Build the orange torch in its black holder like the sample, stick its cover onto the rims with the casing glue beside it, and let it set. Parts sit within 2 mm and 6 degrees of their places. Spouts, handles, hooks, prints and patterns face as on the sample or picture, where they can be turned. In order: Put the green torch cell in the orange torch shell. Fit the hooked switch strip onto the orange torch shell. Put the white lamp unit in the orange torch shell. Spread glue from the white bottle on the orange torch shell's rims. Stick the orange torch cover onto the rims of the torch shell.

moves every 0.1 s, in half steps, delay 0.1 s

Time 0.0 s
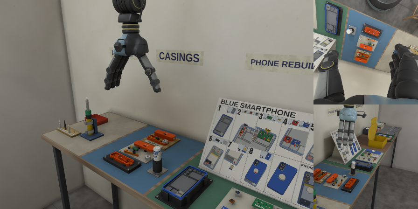C518 R482548452501600500408500539152t500408676i530590678m500590678r470590678e417425372

hold
Ri500503499r500503499
Ri500513494r500513494
Ri500520490r500520490
Ri500528483r500528483
Ri500522485r500522485
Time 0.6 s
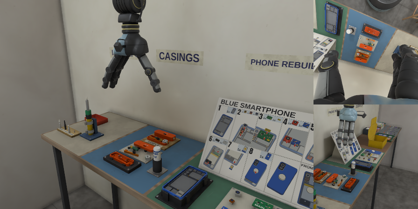C518 R482548452501600500408500539152t500408676i530605671m500590678r470605671e417425372

Ri500512490r500512490
Ri500506494r500506494
Ri500504496r500504496
Ri500505495r500505495
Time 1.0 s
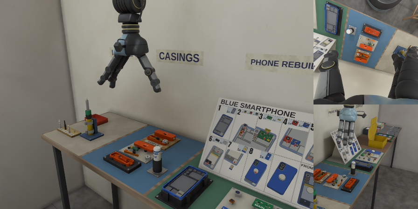C518 R482548452501600500408500539152t500407676i530619662m500590678r470619662e417425372

R500506502500502500500t500504500m500497500
R497518506500504500500t500507500m500493500
R497532512500514500500t500510500m500490500
R498540516500528500500t500511500m500490500
R498542516500542500500t500510499m500490499
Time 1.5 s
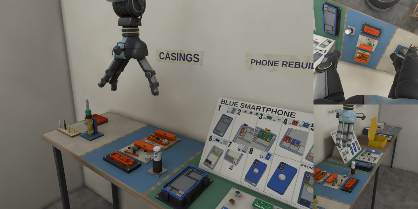C518 R482551453500600500410500544146t500414676i530619662m500583679r470619662e418426374

R496542516500552500500t500508499m500490499
R496540514502558500500t500506499m500489499
R497534512502560500500t500506500m500489500
R497530510500560500500t500507500m500489500
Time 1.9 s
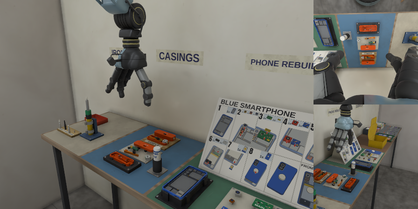C518 R481561457500600501432500574122t500425676i530619662m500570678r470619662e421429380

R497530510500560500500t500508500m500489500
R497528510502560500500t500508500m500489500
R499526508502560500500t500509500m500489500
R497526508502560500500t500509500m500488498
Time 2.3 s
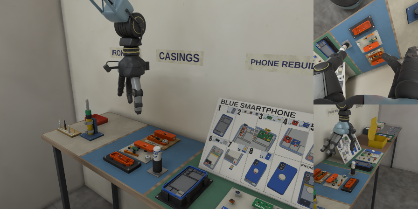C518 R481567459500600501472499596101t500432676i530619662m500556678r470619662e421431386

R497526510500560500500t500509500m500488493
R497524510500560498500t500509500m500488488
R499524510502560498500t500509500m500489485
R497524510502560498500t500509500m500496493
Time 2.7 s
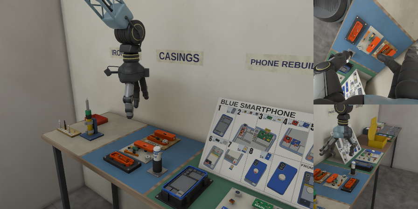C518 R480573461501600502518498598076t500442676i530619662m500541671r470619662e420432391

R497524508500562500500t500509496m500497494
R497524508500562498500t500510491m500498497
R499524508502560498500t500511486
R497524508502560498500t500511485
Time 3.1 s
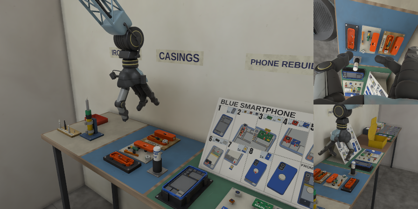C518 R480578463502600502560497580058t500453673i530619662m500534661r470619662e418434398

R497524508500562498500t500504492m500499500
R497524510500562498500t500502496
R499526510500560498500t500500498
R499528508500560498500t500502499
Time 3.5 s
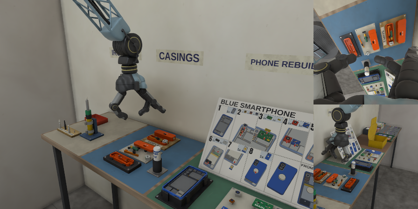C518 R479583465504600502590496544047t500463659i530619662m500533660r470619662e415437405

R497528508500560498500t500499503m500498499r500505495
R497528508500560498500t500502502i500503498m500494498r500503498
R499528510500560498500t500502499i500505495m500501500r500505495
R499532510498560498500i500504496m500498500r500504496
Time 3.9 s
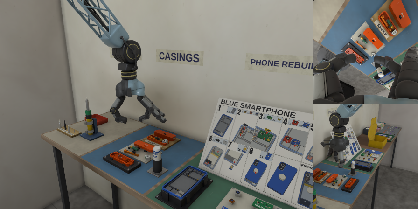C518 R479590467505600500600495500044t500463660i530619662m500531659r470619662e412440413

R499536508498558498500i500504496m500503501r500504496
R499542508500556498500
R499546506500556496500
R498554504498546498500
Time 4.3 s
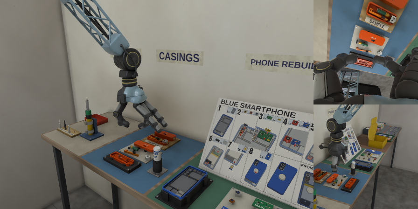C518 R479598469505600497590494457042t500466658i530624657m500531660r470624657e409446423

R498560502500528498500
R500554498500512498500
R500540500500504500500
R498522502
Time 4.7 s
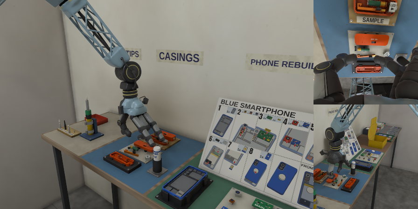C518 R479610469505600495577493436043t500466657i530625657m500532660r470625657e410454432

R500508500
hold
hold
hold
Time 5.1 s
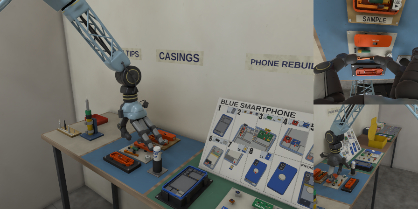C518 R478612469505600495577493436043t500466657i530625657m500532660r470625657e411456433

R500510500502500500500
R500520502504502502500
R500530502
R500532502504502502500
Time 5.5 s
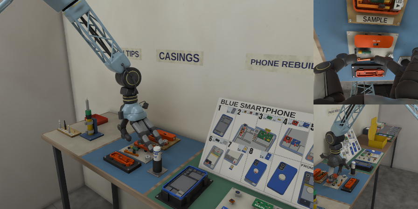C518 R478615469504600496576494436043t500466657i530625657m500532660r470625657e413457433

R498526502
R500516498
hold
hold
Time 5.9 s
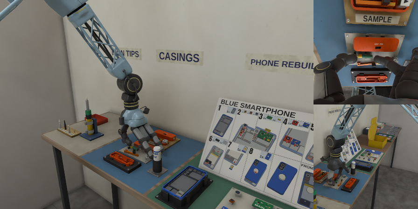C518 R478620470503600498576496435043t500466657i530625657m500532660r470625657e416460434

hold
R500500500t500503500m500499500
Rt500506500m500495500
hold
Rt500505500m500495500
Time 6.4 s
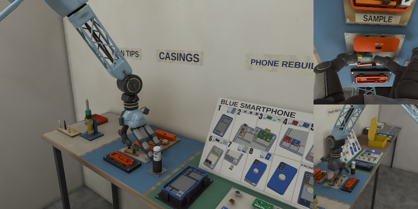C518 R478620470503600498576496435040t500468657i530625657m500531660r470625657e416460434

Rt500499500m500499500
Rt500500499i500496504m500497499r500496504
Ri500494505r500494505
R500496500t500501500i500493506m500497499r500493506
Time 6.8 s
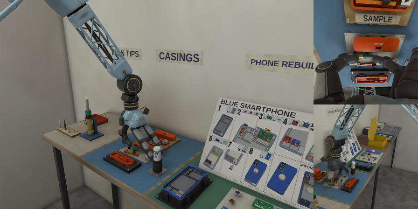C518 R478620470503600498576496435036t500469658i530623658m500529660r470623658e416460434

R500492500t500502500i500493506m500497499r500493506e505494492
R500484500i500492506r500492506
R500476498500496500500i500495504m500497499r500495504
R497470494500476500500i500498501r500498501
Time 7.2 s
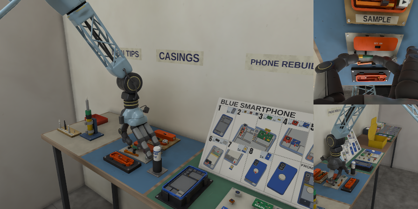C518 R478618470503600498576496435036t500469658i530614666m500528660r470614666e416458433

R493472487500454502500i500498501r500498501
R494482483500438502500
R494490483500430502500
R492496481500428500500
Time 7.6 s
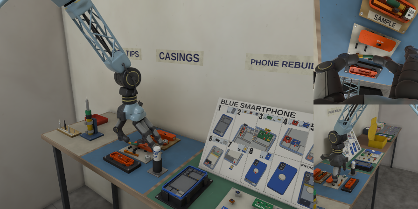C518 R477613467503600499594496467036t500469658i530612667m500528660r470612667e418453426

R492498481500428500500
R492500483500430502500
R494500485500430502500
R496498485502428502500
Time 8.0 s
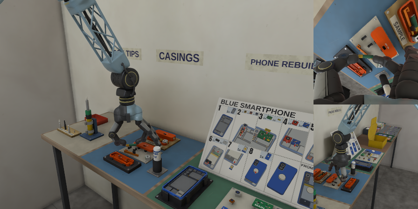C518 R475613463503600501598497520036t500469658i530611667m500528660r470611667e424450418

R494498485502428502500i500499501r500499501
R494500485500428500500
R493502487500428500500
R493500487500428502500
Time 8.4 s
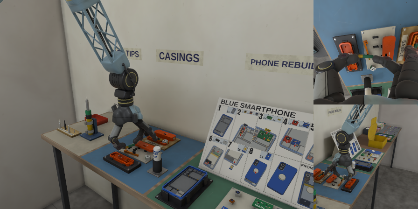C518 R474613460503600503572496569036t500469658i530611668m500528660r470611668e430448410

R496500485500428502500
R495500487502428502500
R493500487502428500500
R496500485500428500500
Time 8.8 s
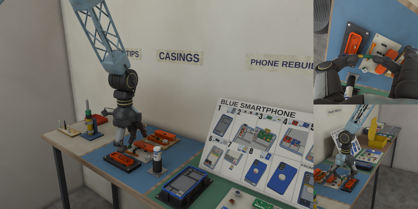C518 R473613457500600504526496597036t500469658i530611668m500528660r470610668e437448402

R494500485500428502500
R494500485500428502500
R494500483502430500500
R492500483502430500500
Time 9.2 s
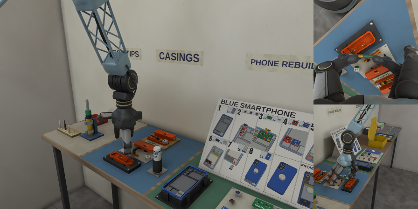C518 R472613454498600503471497596036t500469658i530611668m500528660r470610668e443448394

R490500481500430502500
R490502479500440502500
R490504479502452500500
R494508485500470500500
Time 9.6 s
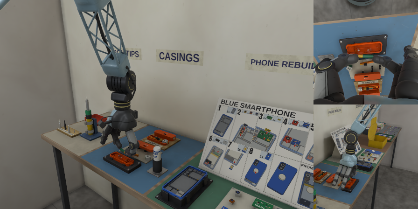C518 R470613450497600502430496571036t500469658i530611668m500528660r470610668e449449387

R497512492500486500500
hold
R498504498500500500500
Re505504494
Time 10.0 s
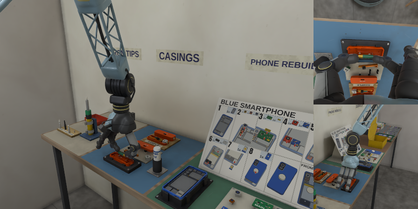C518 R469615448497600502423496564036t500469658i530611668m500528660r470610668e450450385

R500500500
R502498498500500500500
R500500500
R500504500500498500500
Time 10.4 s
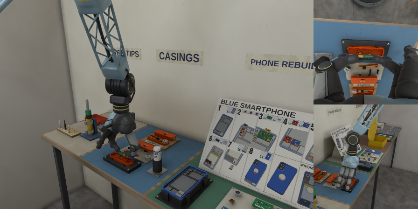C518 R469615448497600502423496564036t500469658i530611668m500528660r470610668e451451384

R502506498
R504508498500498498500
R502512498
R500512500
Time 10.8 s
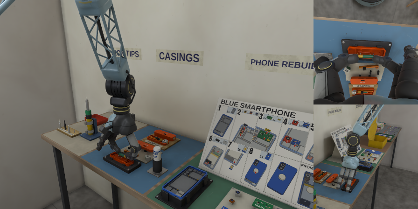C518 R470617448497600502422497563036t500469658i530611668m500528660r470610668e451451385

R500508498
hold
hold
hold
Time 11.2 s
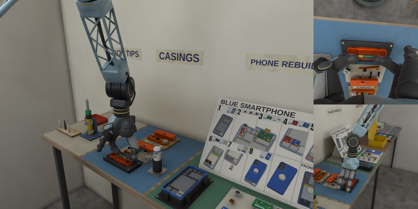C518 R470618448498600502422497563037t500469658i530611668m500528660r470610668e452452386

R500500500t500501500m500498500
Rt500499500m500499500
R500498500m500501500
hold
Rt500498500i500501499m500502500r500501499
Ri500507495m500502500r500507495
Ri500510492r500511492
Ri500511492r500511492
R500498500i500508494r500507494
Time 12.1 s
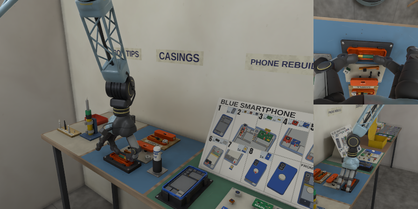C518 R470618448498600502422497563040t500467658i530618663m500531660r470619662e452452386

R500494500i500505496r500504497
R498490502i500502498r500503497
R498490504498502496500
R498494502497504494500i500502498
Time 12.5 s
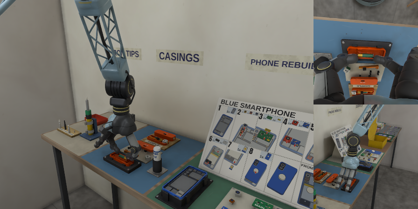C518 R469616448498600502422497563041t500467658i530623659m500531660r470623658e451451385

hold
R500500500i500504496
hold
hold
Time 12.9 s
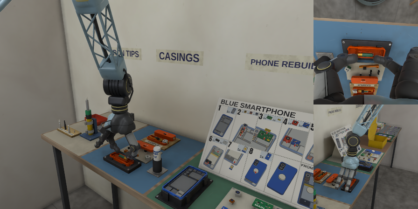C518 R469616448500600501423500564041t500467658i530622659m500531660r470625657e448450388

hold
Rt500503500i500503497m500498500
Rt500506500m500495500
Ri500503497m500495500
Ri500503497m500495500
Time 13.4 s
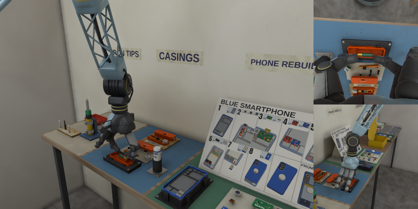C518 R469616448500600501423500564037t500469658i530622660m500529660r470625657e448450388

Rt500503500m500495500
Rm500496500
Rt500503500
Rt500499499
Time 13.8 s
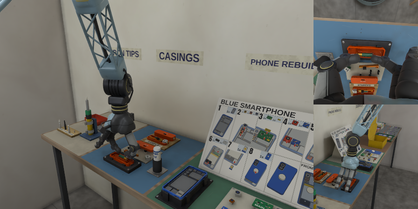C518 R469616448500600501423500564027t500473658i530621661m500523660r470625657e448450388

Rt500501499i500502498m500497499r500496503
Ri500504496m500499500r500501500
Ri500504496r500501499
R500502500t500502500i500502498m500498499r500498502
R500504500i500505496m500501500r500501499
R500506500
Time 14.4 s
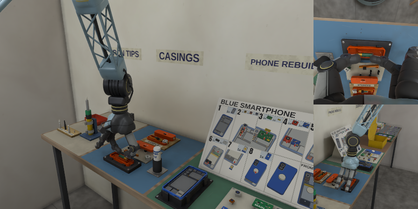C518 R469616448500600501423500564022t500475658i530619662m500520660r470623658e449450388

R498508500i500505496
R498510500i500504496
R500510500i500502498
R500510500
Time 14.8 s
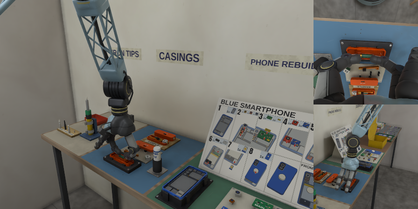C518 R469618448500600501423500564022t500476657i530624658m500521660r470625657e449451389

R500508500t500501501
R500508500m500500501
Rt500500501
Rt500501500i500496503m500498500r500496503
R500508498i500493506r500495505
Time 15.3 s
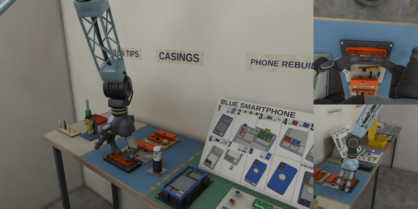C518 R469618448501600501423500564021t500477657i530624657m500521659r470625657e449451389

Ri500493506r500494505
Ri500493506r500493505
Ri500494504m500500501r500494505
R500496498t500499502i500499501m500501502r500499501
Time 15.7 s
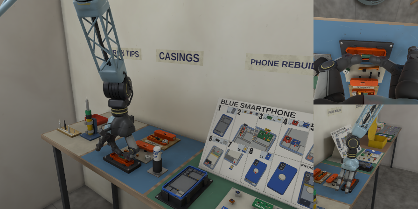C518 R469619448501600501423500564017t500478656i530617663m500519658r470618663e449452389

R502484500500498502500t500497502i500506495m500504502r500505496
R514472516500494502500t500496501i500510492m500505501r500508493
R529466533500488500500t500497501i500508493
R537474544500484500500r500505496
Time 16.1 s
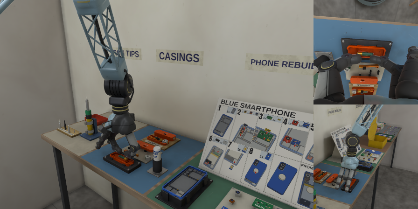C518 R470615449500600501422499562022t500476657i530620661m500521660r470620661e449451387

R537482546500482500500
R530492536500488500500
R520498522
R509502509
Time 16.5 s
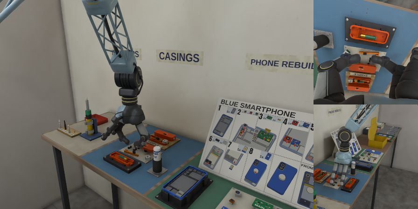C518 R478611458500600500415500553026t500474658i530624657m500524660r470625657e453454387

hold
hold
hold
R498510500500498500500t500505500m500497500
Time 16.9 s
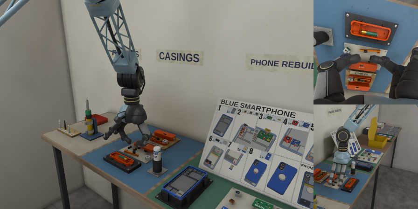C518 R479611459500600500415500553026t500474658i530624657m500524660r470625657e454455388

R498520500t500506500m500495500
R500528500
R500530498498500498500m500495500
R498524500t500500499i500498502m500498499r500498501
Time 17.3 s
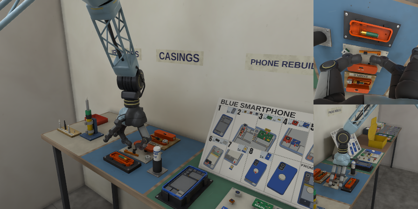C518 R479615459500600500415500552018t500479658i530624657m500520660r470625657e455457389

R498516500t500499500i500501500m500499500r500499500
R500508498
Rt500501499i500497502m500498499r500498502
Rt500501500i500499500m500499501r500501499
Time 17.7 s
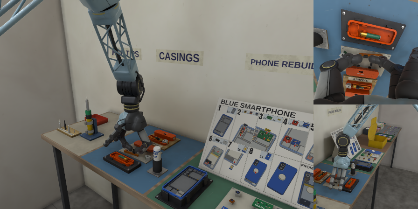C518 R479619459501600500415501552016t500479658i530625657m500518660r470623658e455459392

Ri500501499m500499500r500501500
Rm500500501r500502499
Rt500504500m500496500
Rt500505500i500504496m500495500
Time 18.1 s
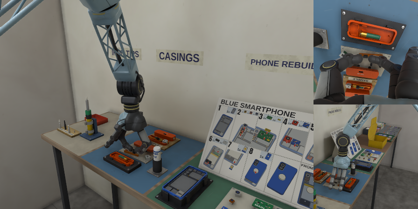C518 R479619459501600500415501552014t500480658i530621661m500517660r470625657e455459392

Rt500505500m500495500
Rt500504500m500495500
Rt500504500m500495500
Rt500500499i500504497m500498498
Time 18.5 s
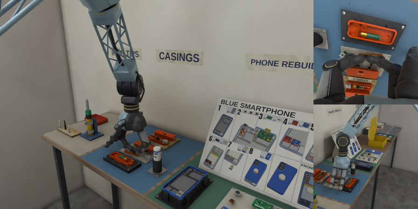C518 R479619459501600500415501552005t500484658i530620661m500512660r470624658e455459392

Ri500501499m500497497r500498502
Ri500499501r500496504
R500496500t500503499i500496503m500496499r500495504
R500492500i500495504r500495504
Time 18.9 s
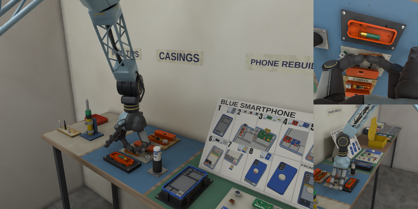C518 R479619459501600500415501552005t500483658i530621660m500512660r470622659e455459392

R500486500
R498480498i500495503m500496498r500495503
R491468489500504500500
R482462478500508500500i500496503r500495503
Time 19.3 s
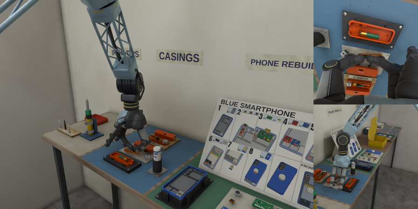C518 R479616459501600500415501552005t500484658i530616664m500512661r470616664e454457391

R470472461500514500500i500497502r500497503
R461490447500516500500
R463498448500514500500
R470500459498510502500r500501499
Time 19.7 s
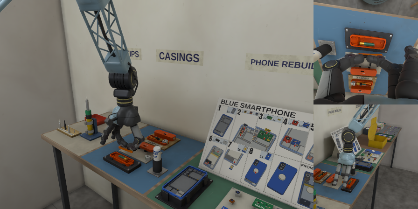C518 R473611451501600500420501560005t500484658i530611667m500512661r470613667e448449386

R481506474r500504497
R489510487
R496508496500500500500r500501499
hold
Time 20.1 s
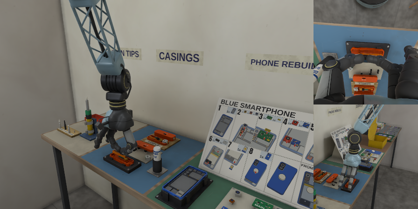C518 R468612445500600499423501563005t500484658i530610668m500512661r470615665e446447385

hold
Rr500498501
hold
R498502500500502502500r500497502
R498504500500502504500
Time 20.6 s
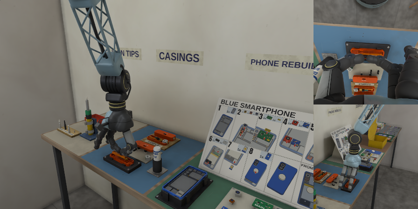C518 R468612445500600499423501563005t500484658i530610668m500512661r470612667e446447386

R500508500
R498512500500502502500
R498514500
R500512500
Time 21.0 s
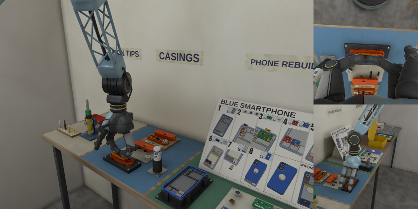C518 R467614445498600499424499565005t500484658i530610668m500512661r470610668e447448386

R500508500
R500506500
hold
hold
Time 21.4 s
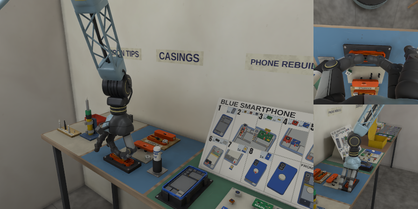C518 R468616445498600499424499565005t500484659i530610668m500512661r470610668e448450387

hold
Rt500501499m500498499
R500498500t500501500m500499500
Rt500499500m500501500
R500496500
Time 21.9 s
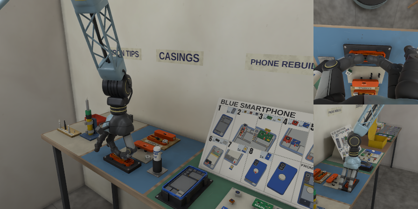C518 R468616445498600499424499565005t500484659i530610668m500512661r470610668e448449387

R500488500t500498500m500502500
R504478500502502500500t500496500i500506496m500505500r500506496
R520474504502512500500t500493499i500510493m500508499r500510493
R539480510504526502500i500511492r500511492
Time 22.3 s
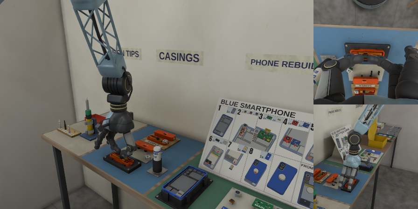C518 R468613445498600500425499566010t500482659i530613666m500515661r470613666e447448385

R547492513504540504500i500508494r500508493
R545500509506550505500i500505496r500505496
R539502508508556503500r500504496
R537502508508556501500i500501499
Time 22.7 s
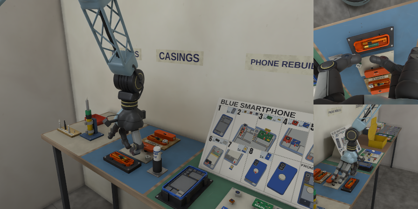C518 R478611447496600504449494586021t500477657i530624658m500520660r470622660e450449383

R537502508508554501500r500502498
R539502510508554501500
R543502509506550501500i500502498
R543504511506542499500e508508505
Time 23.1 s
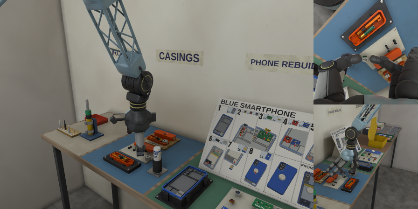C518 R486611450498599511489489599021t500476658i530623659m500521660r470625657e450450383

R535506508504526498500
R524508505502512498500
R512506503
R504500502
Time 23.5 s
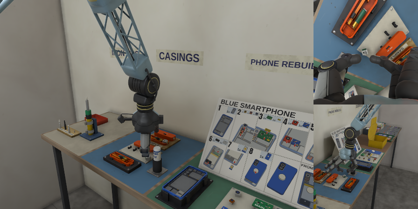C518 R493613451501599514506486599021t500476658i530623659m500521660r470625657e452452385

hold
hold
R500510500
R498522500
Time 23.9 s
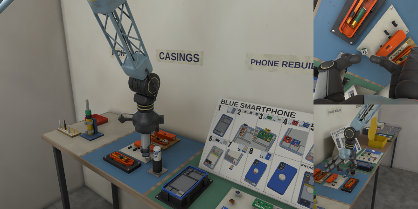C518 R493613451501599514505486599021t500476658i530623659m500521660r470625657e452452385

R498530500
R498532500
R500524500
R500516500
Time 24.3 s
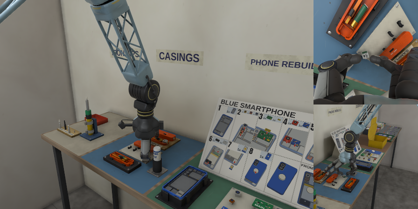C518 R493619451501599514505486599021t500476658i530623659m500521660r470625657e455456387

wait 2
R500500500
hold
Rt500502500i500502498m500499500
Rt500505500m500495500
hold
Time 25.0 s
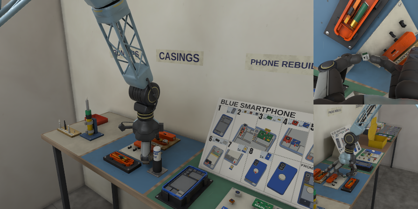C518 R493621451501599514505486599020t500477658i530622659m500520660r470625657e455457388

Rt500504500m500495500
Rt500504500m500495500
Rt500500501m500499500
Rt500500499i500501499m500498498r500498502
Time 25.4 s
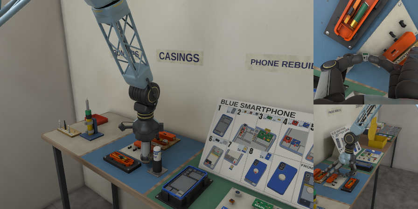C518 R493621451501599514505486599012t500481658i530622660m500516661r470625657e455457388

Ri500499501r500494505
Rt500501499i500498501m500496498r500493506
R500496500i500498501
R500492500i500498501r500495504
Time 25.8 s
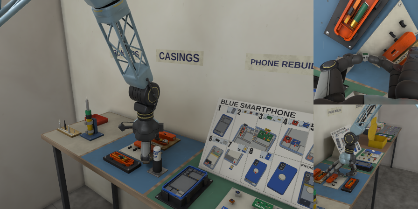C518 R493621451501599514505486599012t500480658i530619662m500516660r470619662e455457388

R500484500i500495504m500497499r500496503
R498478498500502500500
R489466493500512502500
R479460488498526502500i500497502r500498501
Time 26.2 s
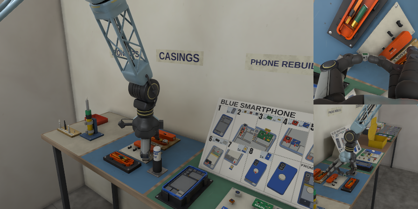C518 R493617451501599514507486599012t500480658i530615665m500515660r470615665e454455387

R468472480496540502500
R460490476494550501500
R457500471492554501500
R457500471492554501500
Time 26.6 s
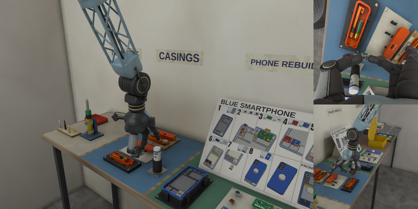C518 R486612446504599510538489592012t500480658i530613666m500515660r470613666e444447390

R459498473496544502500
R464500476496530502500
R476506483498516502500
R483510492
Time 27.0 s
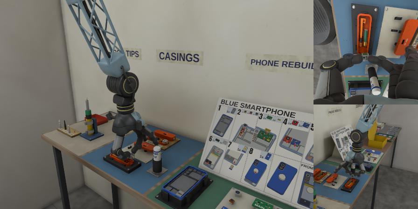C518 R477612441505600506563492578012t500480658i530613666m500515660r470613666e435443396

R494508495
hold
hold
hold
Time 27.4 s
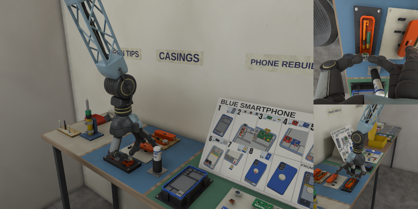C518 R476614440505600506563493577012t500480658i530613666m500515660r470613666e434443397

R500502500500502500500
R500506502500504500500
R500508504500504500500
R500510504500504498500
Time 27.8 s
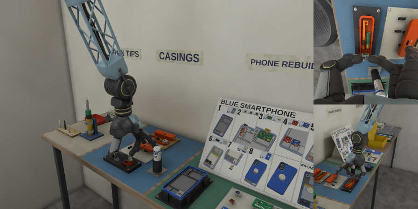C518 R476615440505600506565493576012t500480658i530613666m500515660r470613666e435444397

R500512502
R498514502
R500510500
R500506500
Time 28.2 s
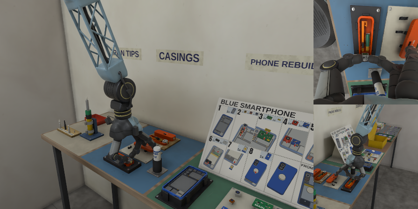C518 R476617441505600506566492575012t500480658i530613666m500515660r470613666e435445400

R500504500
hold
hold
hold
Rt500501500m500499500
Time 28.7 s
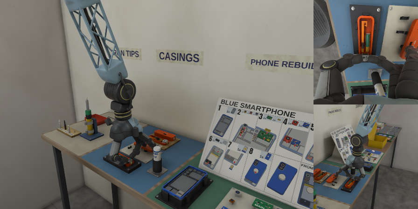C518 R476618441505600506566492575012t500480658i530613666m500515660r470613666e436446400

R500498500t500499500m500499500
Rm500501500
R500496500
R500486500t500497500i500503498m500504500r500503498
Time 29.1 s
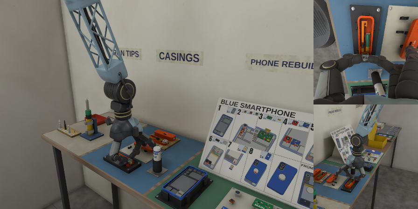C518 R476618441505600506566492575013t500480658i530613666m500515660r470613666e435446400

R504472498498500500500t500494500i500507494m500507500r500507495
R524464499491500493500t500491500i500509493m500510500r500509493e475486505
R546464499481500486500t500489501i500508493m500512500r500508494e462492532
R554474500474498481500t500492501i500506495r500505496e455504557
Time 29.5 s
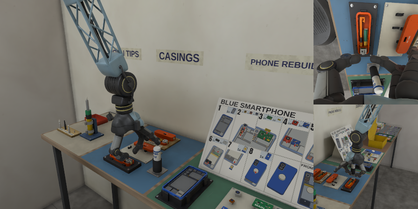C518 R480612440509600502566493575027t500473658i530620661m500523660r470620661e432443399

R553484498470498477500t500496500r500503498e456516572
R557488492469498474500e457524578
R566490485469498472500i500501499r500501499e457532584
R563494479474498477500e471532565
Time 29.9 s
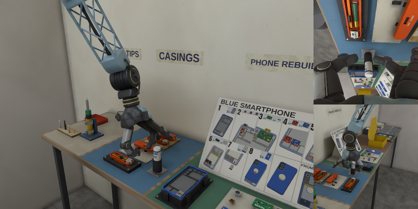C518 R492608439524595482564498577039t500468658i530624657m500530660r470624658e424445412

R551498473485500486500e492522533
R537500472
R524502479
R513502489
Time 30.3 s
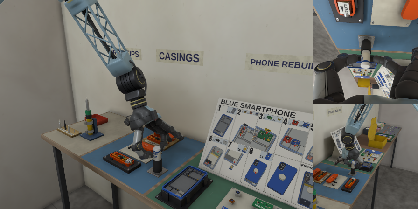C518 R502607433532591473564500577039t500468658i530624657m500530660r470625657e423450419

hold
hold
Rt500501500m500499500
Rt500505500m500496500
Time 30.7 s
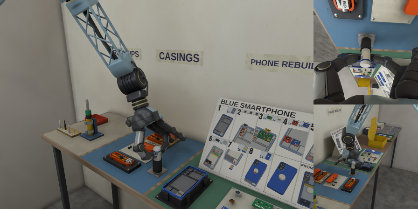C518 R503608432532591473564500577039t500468658i530624657m500530660r470625657e423450419

Rt500506500m500495500
Rm500495500
Rm500495500
Rt500502500m500495500
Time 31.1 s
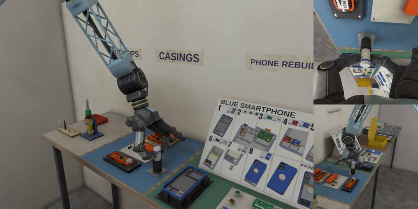C518 R503608432532591473564500577029t500473658i530624657m500525660r470625657e423450419

Rt500502500m500495500
Rt500503500m500495500
Rt500501500m500499500
Rt500500499i500499502m500497499r500498501
Rt500501498i500496504m500496497r500495504
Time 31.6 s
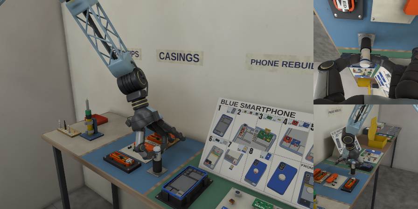C518 R503608432532591473564500577024t500474658i530624657m500521661r470625657e423450419

R500498500t500503499i500493506m500495498r500493506
R500494500t500503499i500493506r500492506
R500486500i500492506r500492506
R500476500i500492506r500492506
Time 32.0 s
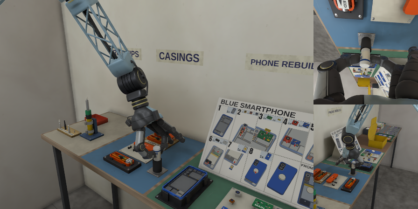C518 R503607432532591473564500577022t500475658i530618663m500520660r470616664e423450419

R500460500i500493505r500492505
R498442500i500493504r500493505
R482446502
R455466507i500496503r500497502
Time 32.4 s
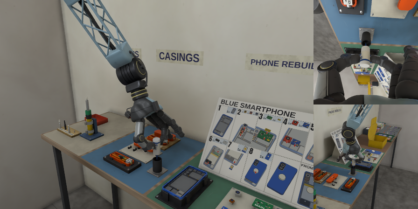C518 R503597432532591474564500577022t500475658i530609669m500520660r470608670e420445414

R434490511
R430506510
R428518510
R428522510i500501499
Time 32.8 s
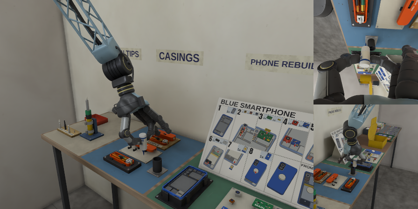C518 R489596434533591474564499577022t500475658i530607671m500520660r470605671e412440413

R432520511
R441518510
R457520505i500499500
R477520504
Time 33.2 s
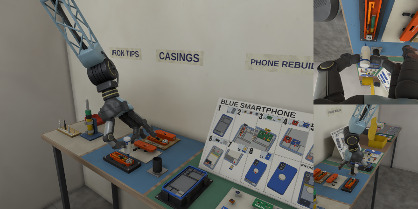C518 R476600437533591473564500577022t500475658i530607670m500520660r470605671e404440417

R492514499
R498506500500500502500
hold
hold
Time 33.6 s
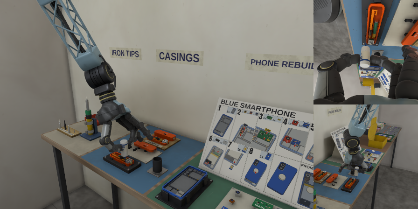C518 R474603437532591473564500577022t500475658i530606671m500520660r470605671e404441419

hold
R502504502502500502500
R502508504504500502500
R500508504
R495506506
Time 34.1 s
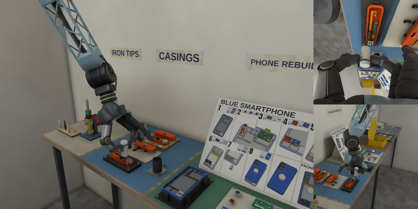C518 R474604437531592474564500577022t500475658i530606671m500520660r470605671e405441419

R487504511
R480500518
R474498521
R473500523
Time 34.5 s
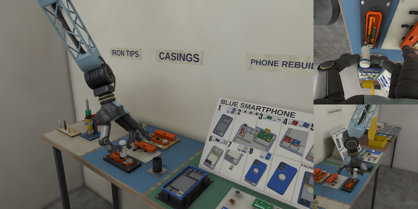C518 R471605440531592475564500577022t500475658i530606671m500520660r470605671e404442420

R474500521
R474500521
R474500521
R474500521e494500503
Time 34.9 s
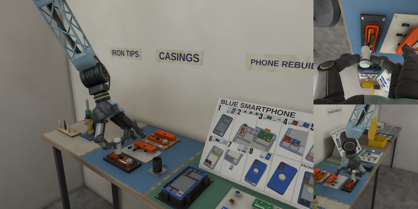C518 R466604444531592475564500577022t500475658i530606671m500520660r470605671e400442422

R474500521
R476498521
R478494522
R482488518
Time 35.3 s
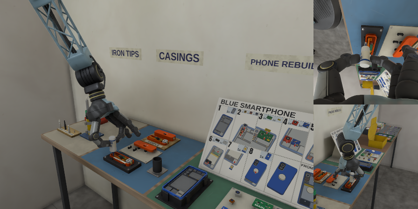C518 R460604449531592475564500577022t500475658i530606671m500520660r470605671e398442423

R488490521
R495498524
R504508521
R508510515
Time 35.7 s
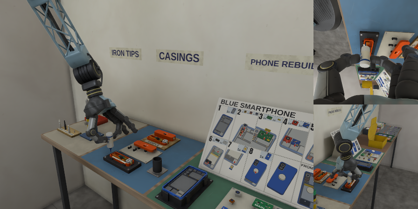C518 R457603454531592475564500577022t500475658i530606671m500520660r470605671e396442424

R511502513
R513492511
R519492508
R526496503
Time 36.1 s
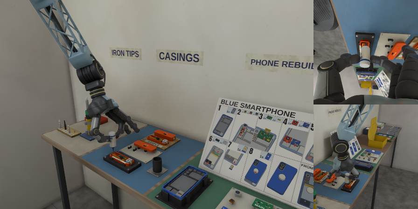C518 R459603457531592474564500577022t500475658i530606671m500520660r470605671e398444425

R525506495
R519510488
R520508482
R524504479
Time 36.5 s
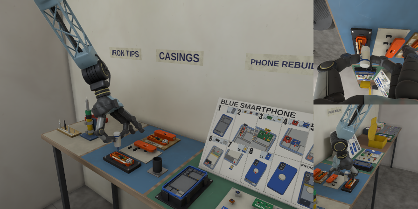C518 R464604456531592474564500577022t500475658i530606671m500520660r470605671e401445426

R527500477
R527500477
R526498479
R526500479
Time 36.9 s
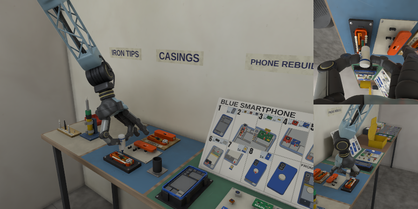C518 R470605451531592475564500577022t500475658i530606671m500520660r470605671e404445424

R526500479
R525500477
R527498477
R524498479
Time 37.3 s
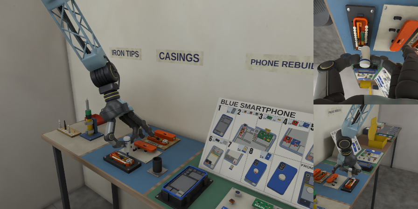C518 R475605447531592475564500577022t500475658i530606671m500520660r470605671e407445423

R520492486
R511486491
R504488496
hold
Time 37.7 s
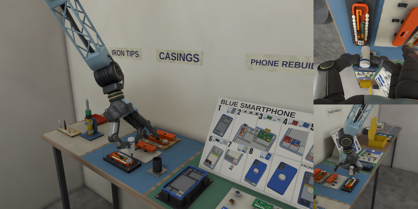C518 R480603443531592475564500577022t500475658i530606671m500520660r470605671e409444420

hold
R489500509
R478500518
R462500530
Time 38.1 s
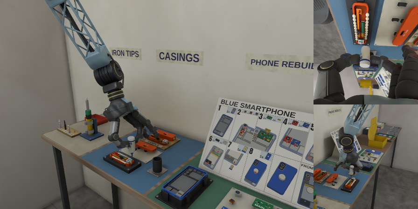C518 R479603444531592475564500577022t500475658i530606671m500520660r470605671e408443420

R453500539
R447498544498500500500
R445498544
R448500533
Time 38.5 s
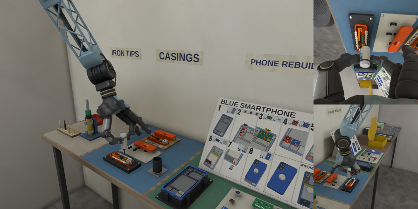C518 R470603452531592474564500577022t500475658i530606671m500520660r470605671e402444423

R453502521e485498504
R469506509e494500501
R484510500e498504504
R492510499500502502500e499504506
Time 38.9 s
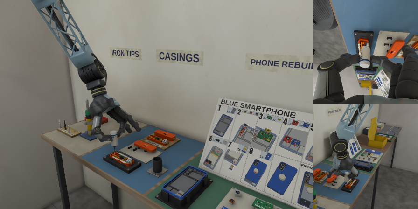C518 R460603457531591474564500577022t500475658i530606671m500520660r470605671e398444425

R496506500e500502504
R496502496e498500500
R495502491e496498498
R495500491e496496496
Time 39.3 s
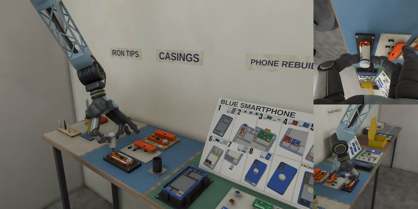C518 R459605456530592473565501576022t500475658i530606671m500520660r470605671e398444426

R495498493e496494496
R496496496e496494496
R498494496e499494494
R500490498e499494492
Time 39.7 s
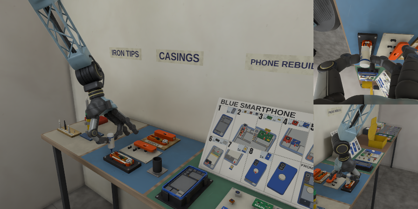C518 R457604455530592474565501576022t500475658i530606671m500520660r470605671e397444425

R502488500e499492492
Re500496496
hold
hold
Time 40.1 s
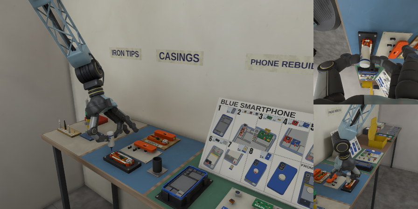C518 R458602455530592474565501576022t500475658i530606671m500520660r470605671e397442424

R504490496
R513482491
R534482482
R555488474
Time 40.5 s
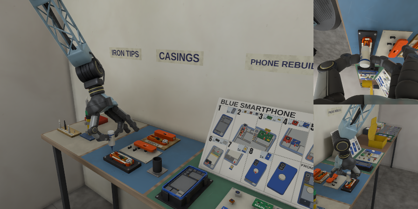C518 R459601454530592474565501576022t500475658i530606671m500520660r470605671e397441423

R566490471
R566490467
R566490467
R566490469
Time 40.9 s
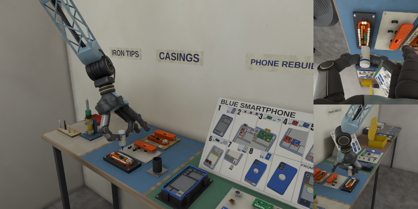C518 R472598448530592473565501576022t500475658i530606671m500520660r470605671e404441419

R566490469500498498500
R566492467
R566492469
R566492469
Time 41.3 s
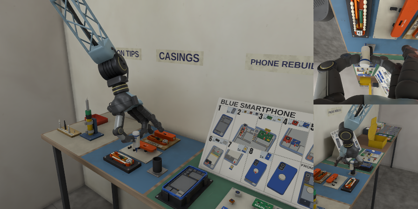C518 R486596441531591474564501577022t500475658i530606671m500520660r470605671e410441416

R566492467
R564498469
R545520479
R523538488
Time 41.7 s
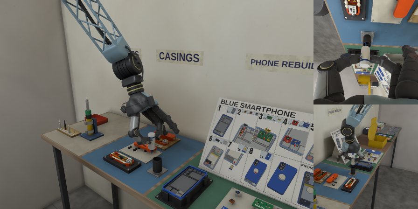C518 R501595434531591474564500577022t500475658i530606671m500520660r470605671e418443413

R508538497
R502526498
R500512498
R498504500
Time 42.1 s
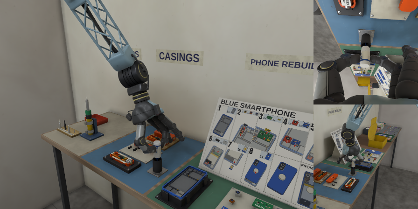C518 R504602432531591474564501577022t500475658i530606671m500520660r470605671e422447416

hold
hold
R500502502502500500500
R500506502
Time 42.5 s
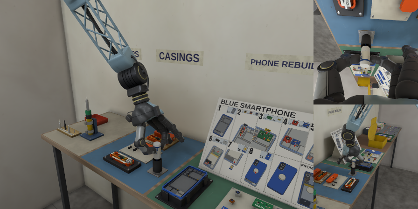C518 R504603432531591474564500577022t500475658i530606671m500520660r470605671e422447416

R500510500e508504499
R500512502
R502514500
R500514500
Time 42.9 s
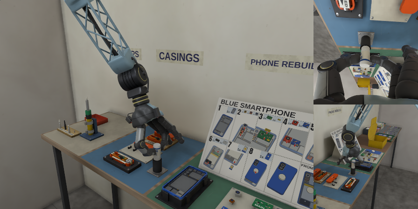C518 R504605433531592474564500577022t500475658i530606671m500520660r470605671e423448417

R500510500
R500506500
hold
R500502500
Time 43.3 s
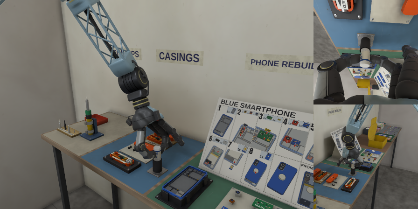C518 R504607433531592474564500577022t500475658i530606671m500520660r470605671e424450418

hold
hold
R500498500t500501499
Rt500501500m500499500
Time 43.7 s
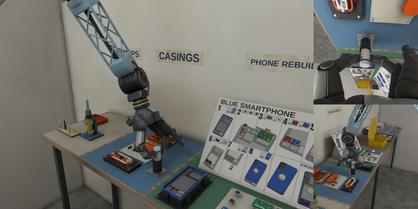C518 R504608433531592475564500577022t500475658i530606671m500520660r470605671e424450418

R500498500t500499500m500501500
R498498500
R491498505t500499500m500501500
R482498514t500498500m500501500
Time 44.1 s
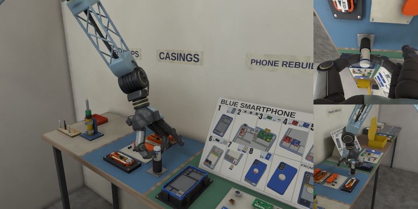C518 R503607433531592475564500577025t500474658i530606671m500521661r470605671e424450418

R466500531502500500500t500496500m500503500
R457502548506500503500t500493500i500506496m500508500r500506496
R459502560511500509500i500512492m500508499r500513491
R471506567519498514500t500497500i500513491r500515489
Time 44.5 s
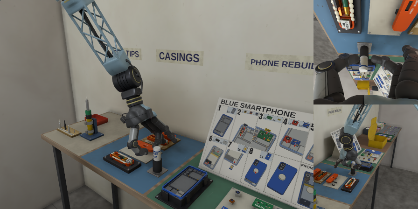C518 R496608441530593477564498577034t500469658i530608669m500526661r470608670e421449420

R482510568524498519500i500511492r500513491
R488510571526498521500i500508494r500508494
R492510572528498521500i500506495r500505496
R492510572528498519500
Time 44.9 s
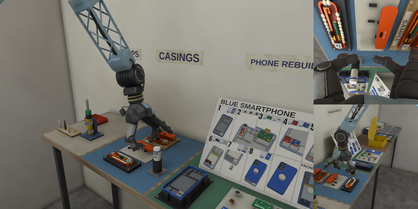C518 R492609456518598493563494577040t500467658i530623659m500530660r470623658e428449413

R493508568522498517500
R491508559517498512500r500502498
R493508546509500507500
R497504530506500505500
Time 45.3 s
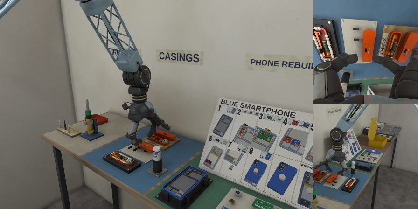C518 R489611470508599506563490577040t500467658i530624657m500530660r470623659e439453407

R498502516
R500502504502500500500
R500500500
hold
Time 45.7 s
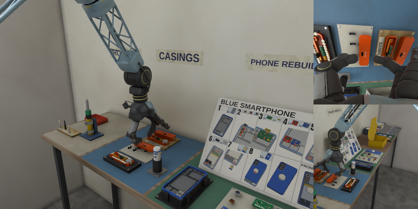C518 R489612473506599508563490577040t500467658i530624657m500530660r470623659e441454408

hold
hold
R500510498
R500522498
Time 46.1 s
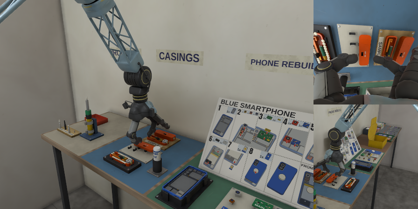C518 R489612473506599508563490577040t500467658i530624657m500530660r470623659e441454408

R500530498
R500530498500500498500
R498526498
R498518500
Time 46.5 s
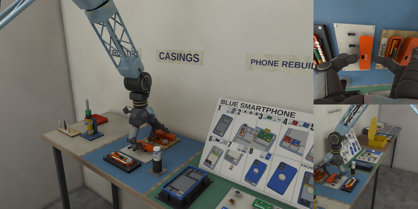C518 R489618473507599508563489577040t500467658i530624657m500530660r470623659e442457410

hold
R500502500
R500500500
hold
Rt500502500m500499500r500502498
Rt500506500m500495500
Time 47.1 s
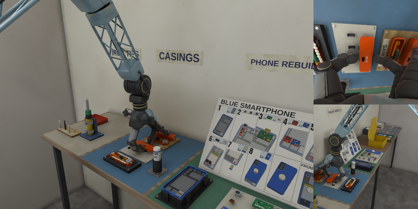C518 R489620473507599508563489577040t500467658i530624657m500530660r470623659e443459411

hold
Rm500495500
Rt500503500m500495500
Rt500498500m500499500
Rt500499499i500497503m500498499r500501499
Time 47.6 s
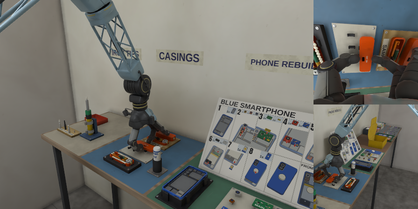C518 R489620473507599508563489577029t500473658i530624657m500525660r470622659e443459411

Ri500494506m500499499r500499501
Rt500501499i500493506m500497499r500498502
R500496500i500496503m500498500r500498502
R500492500
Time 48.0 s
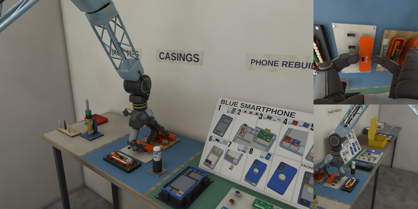C518 R489620473507599508563489577029t500471657i530617663m500524659r470620661e443459411

R500484500t500502500
R496474498i500504497m500498499r500499500
R486462484
R473460467m500497499
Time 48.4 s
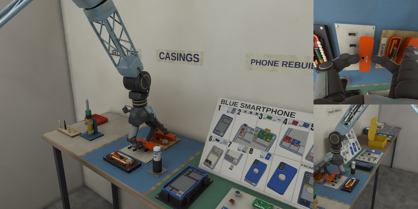C518 R489615472507599508563489577029t500472658i530615665m500524660r470616664e441457410

R458472447500500502500
R445490434
R442498427498500502500r500505496
R441500429e479468470
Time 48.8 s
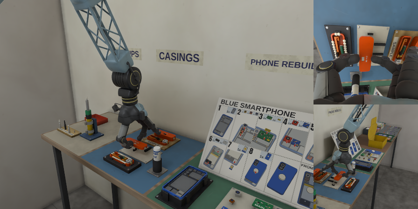C518 R479611460507599508563489577029t500472658i530618663m500524660r470612667e436448403

R448502438498500502500
R459504449
R473512469
R489516487
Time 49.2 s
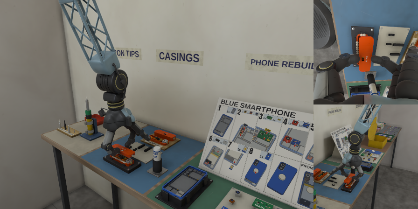C518 R469611448506600508563490577029t500472658i530618663m500524660r470614666e431442398

R498512496
hold
hold
hold
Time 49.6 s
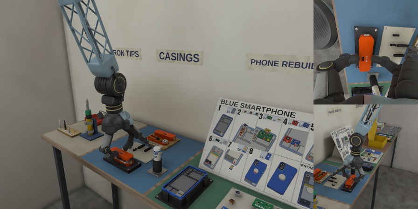C518 R468613447506600507563491577029t500472658i530618663m500524660r470614666e432442399

R500502502
R500506502502502498500
R500510502504502498500
R500510500504502498500
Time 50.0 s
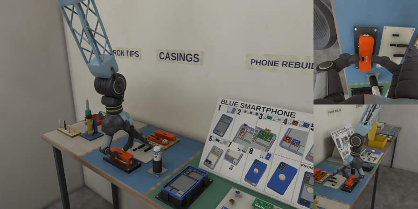C518 R468614447507599508564489576029t500472658i530618663m500524660r470614666e432443399

R500508500502500498500
R500506500
R500504500
hold
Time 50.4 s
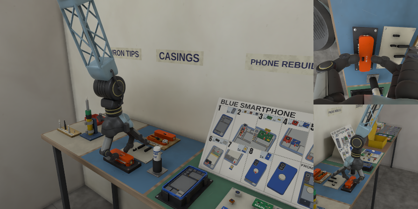C518 R468616447507599510564488576029t500472658i530618663m500524660r470614666e433444400

hold
R498500500
R498502498
hold
R500502500
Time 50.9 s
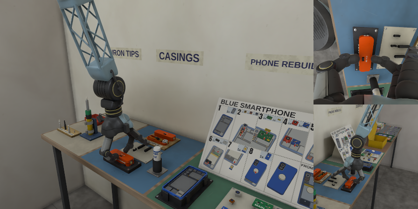C518 R468616447507599510564488576029t500472658i530618663m500524660r470614666e433444400

hold
R500502500
R500502500
R500502500
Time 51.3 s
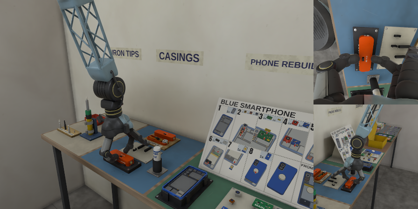C518 R468617447507599510564488576029t500472658i530618663m500524660r470614666e433444400

R500504500
R500506500
R500506500
R500506500
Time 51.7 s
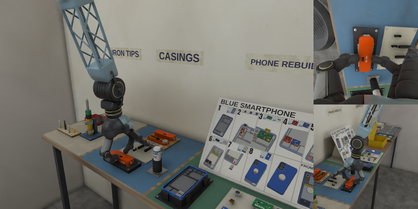C518 R468617447507599510564488576029t500472658i530618663m500524659r470614666e433444401

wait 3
Rt500501500m500499500r500502498
R500504500t500500501m500499500r500501500
Rt500499500m500501500
R500500500r500502499
R500492500t500498500m500502500r500501500
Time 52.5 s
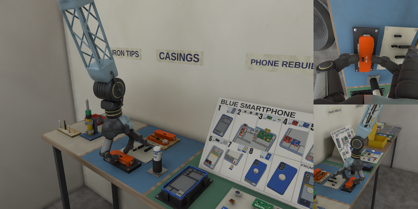C518 R468617447507599510564488576030t500471658i530618663m500524659r470613666e433444401

R500480500t500498500r500499501
R500460500t500494500i500501499m500506500r500502499
R500442500498500504500t500492502i500504497m500509502r500507495
R500432502493500507500t500489507i500505496m500512507r500508494
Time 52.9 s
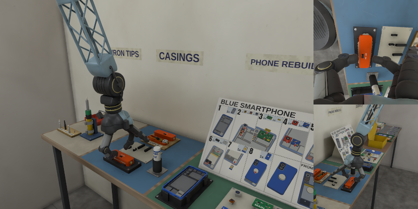C518 R468611447507599509564488576037t500468658i530618663m500528659r470615665e431442398

R502432502489500509500t500488512i500505495m500512511
R502434502487500509500t500488515i500504497m500512515r500506495
R502436502489500507500t500488512i500504497m500508511
R502450502493500505500t500489507m500511507
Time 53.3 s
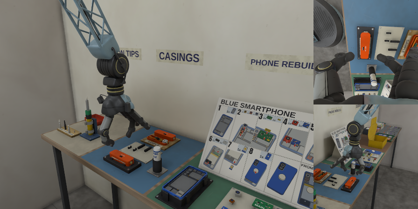C518 R468597447502600502564497577067t500454671i530622660m500544673r470622659e426435391

R500468500t500489503i500502498m500511503r500502498
R500486500t500489501m500512502
Rt500489500m500512501
Rt500489499i500502498m500511500
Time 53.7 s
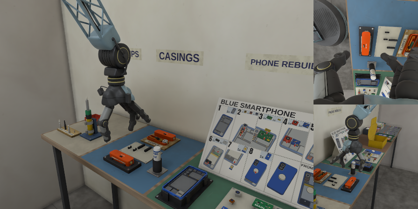C518 R468590447500600500564500577094t500440677i530623659m500557678r470624657e423433389

Rt500489499i500503497m500511500
Rt500488499m500512499
Rt500488500m500512500
Rt500489500m500512500
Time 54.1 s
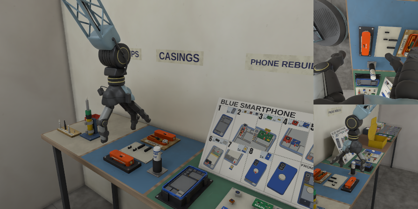C518 R468591447500600500564500577120t500427676i530622659m500571678r470625657e423433389

Rt500489500m500511500
Rt500489500m500511500
Rt500491501m500510500
hold
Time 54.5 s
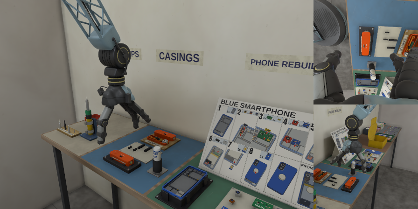C518 R468591447500600500564500577149t500414676i530622659m500586678r470625657e423433389

Rt500495500
hold
hold
hold
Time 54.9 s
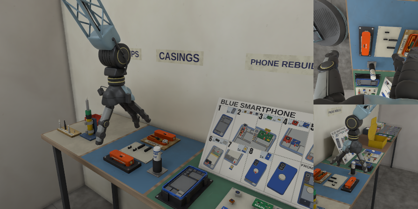C518 R468591447500600500564500577152t500408676i530622659m500591678r470625657e423433389

hold
hold
hold
hold
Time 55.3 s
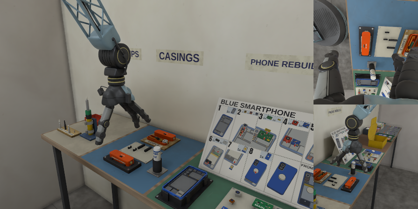C518 R468591447500600500564500577152t500407676i530622659m500591678r470625657e423433389

hold
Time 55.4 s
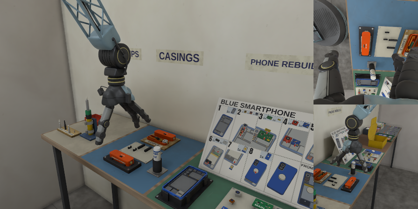C518 R468591447500600500564500577152t500407676i530622659m500591678r470625657e423433389

hold
hold
hold
hold
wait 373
done
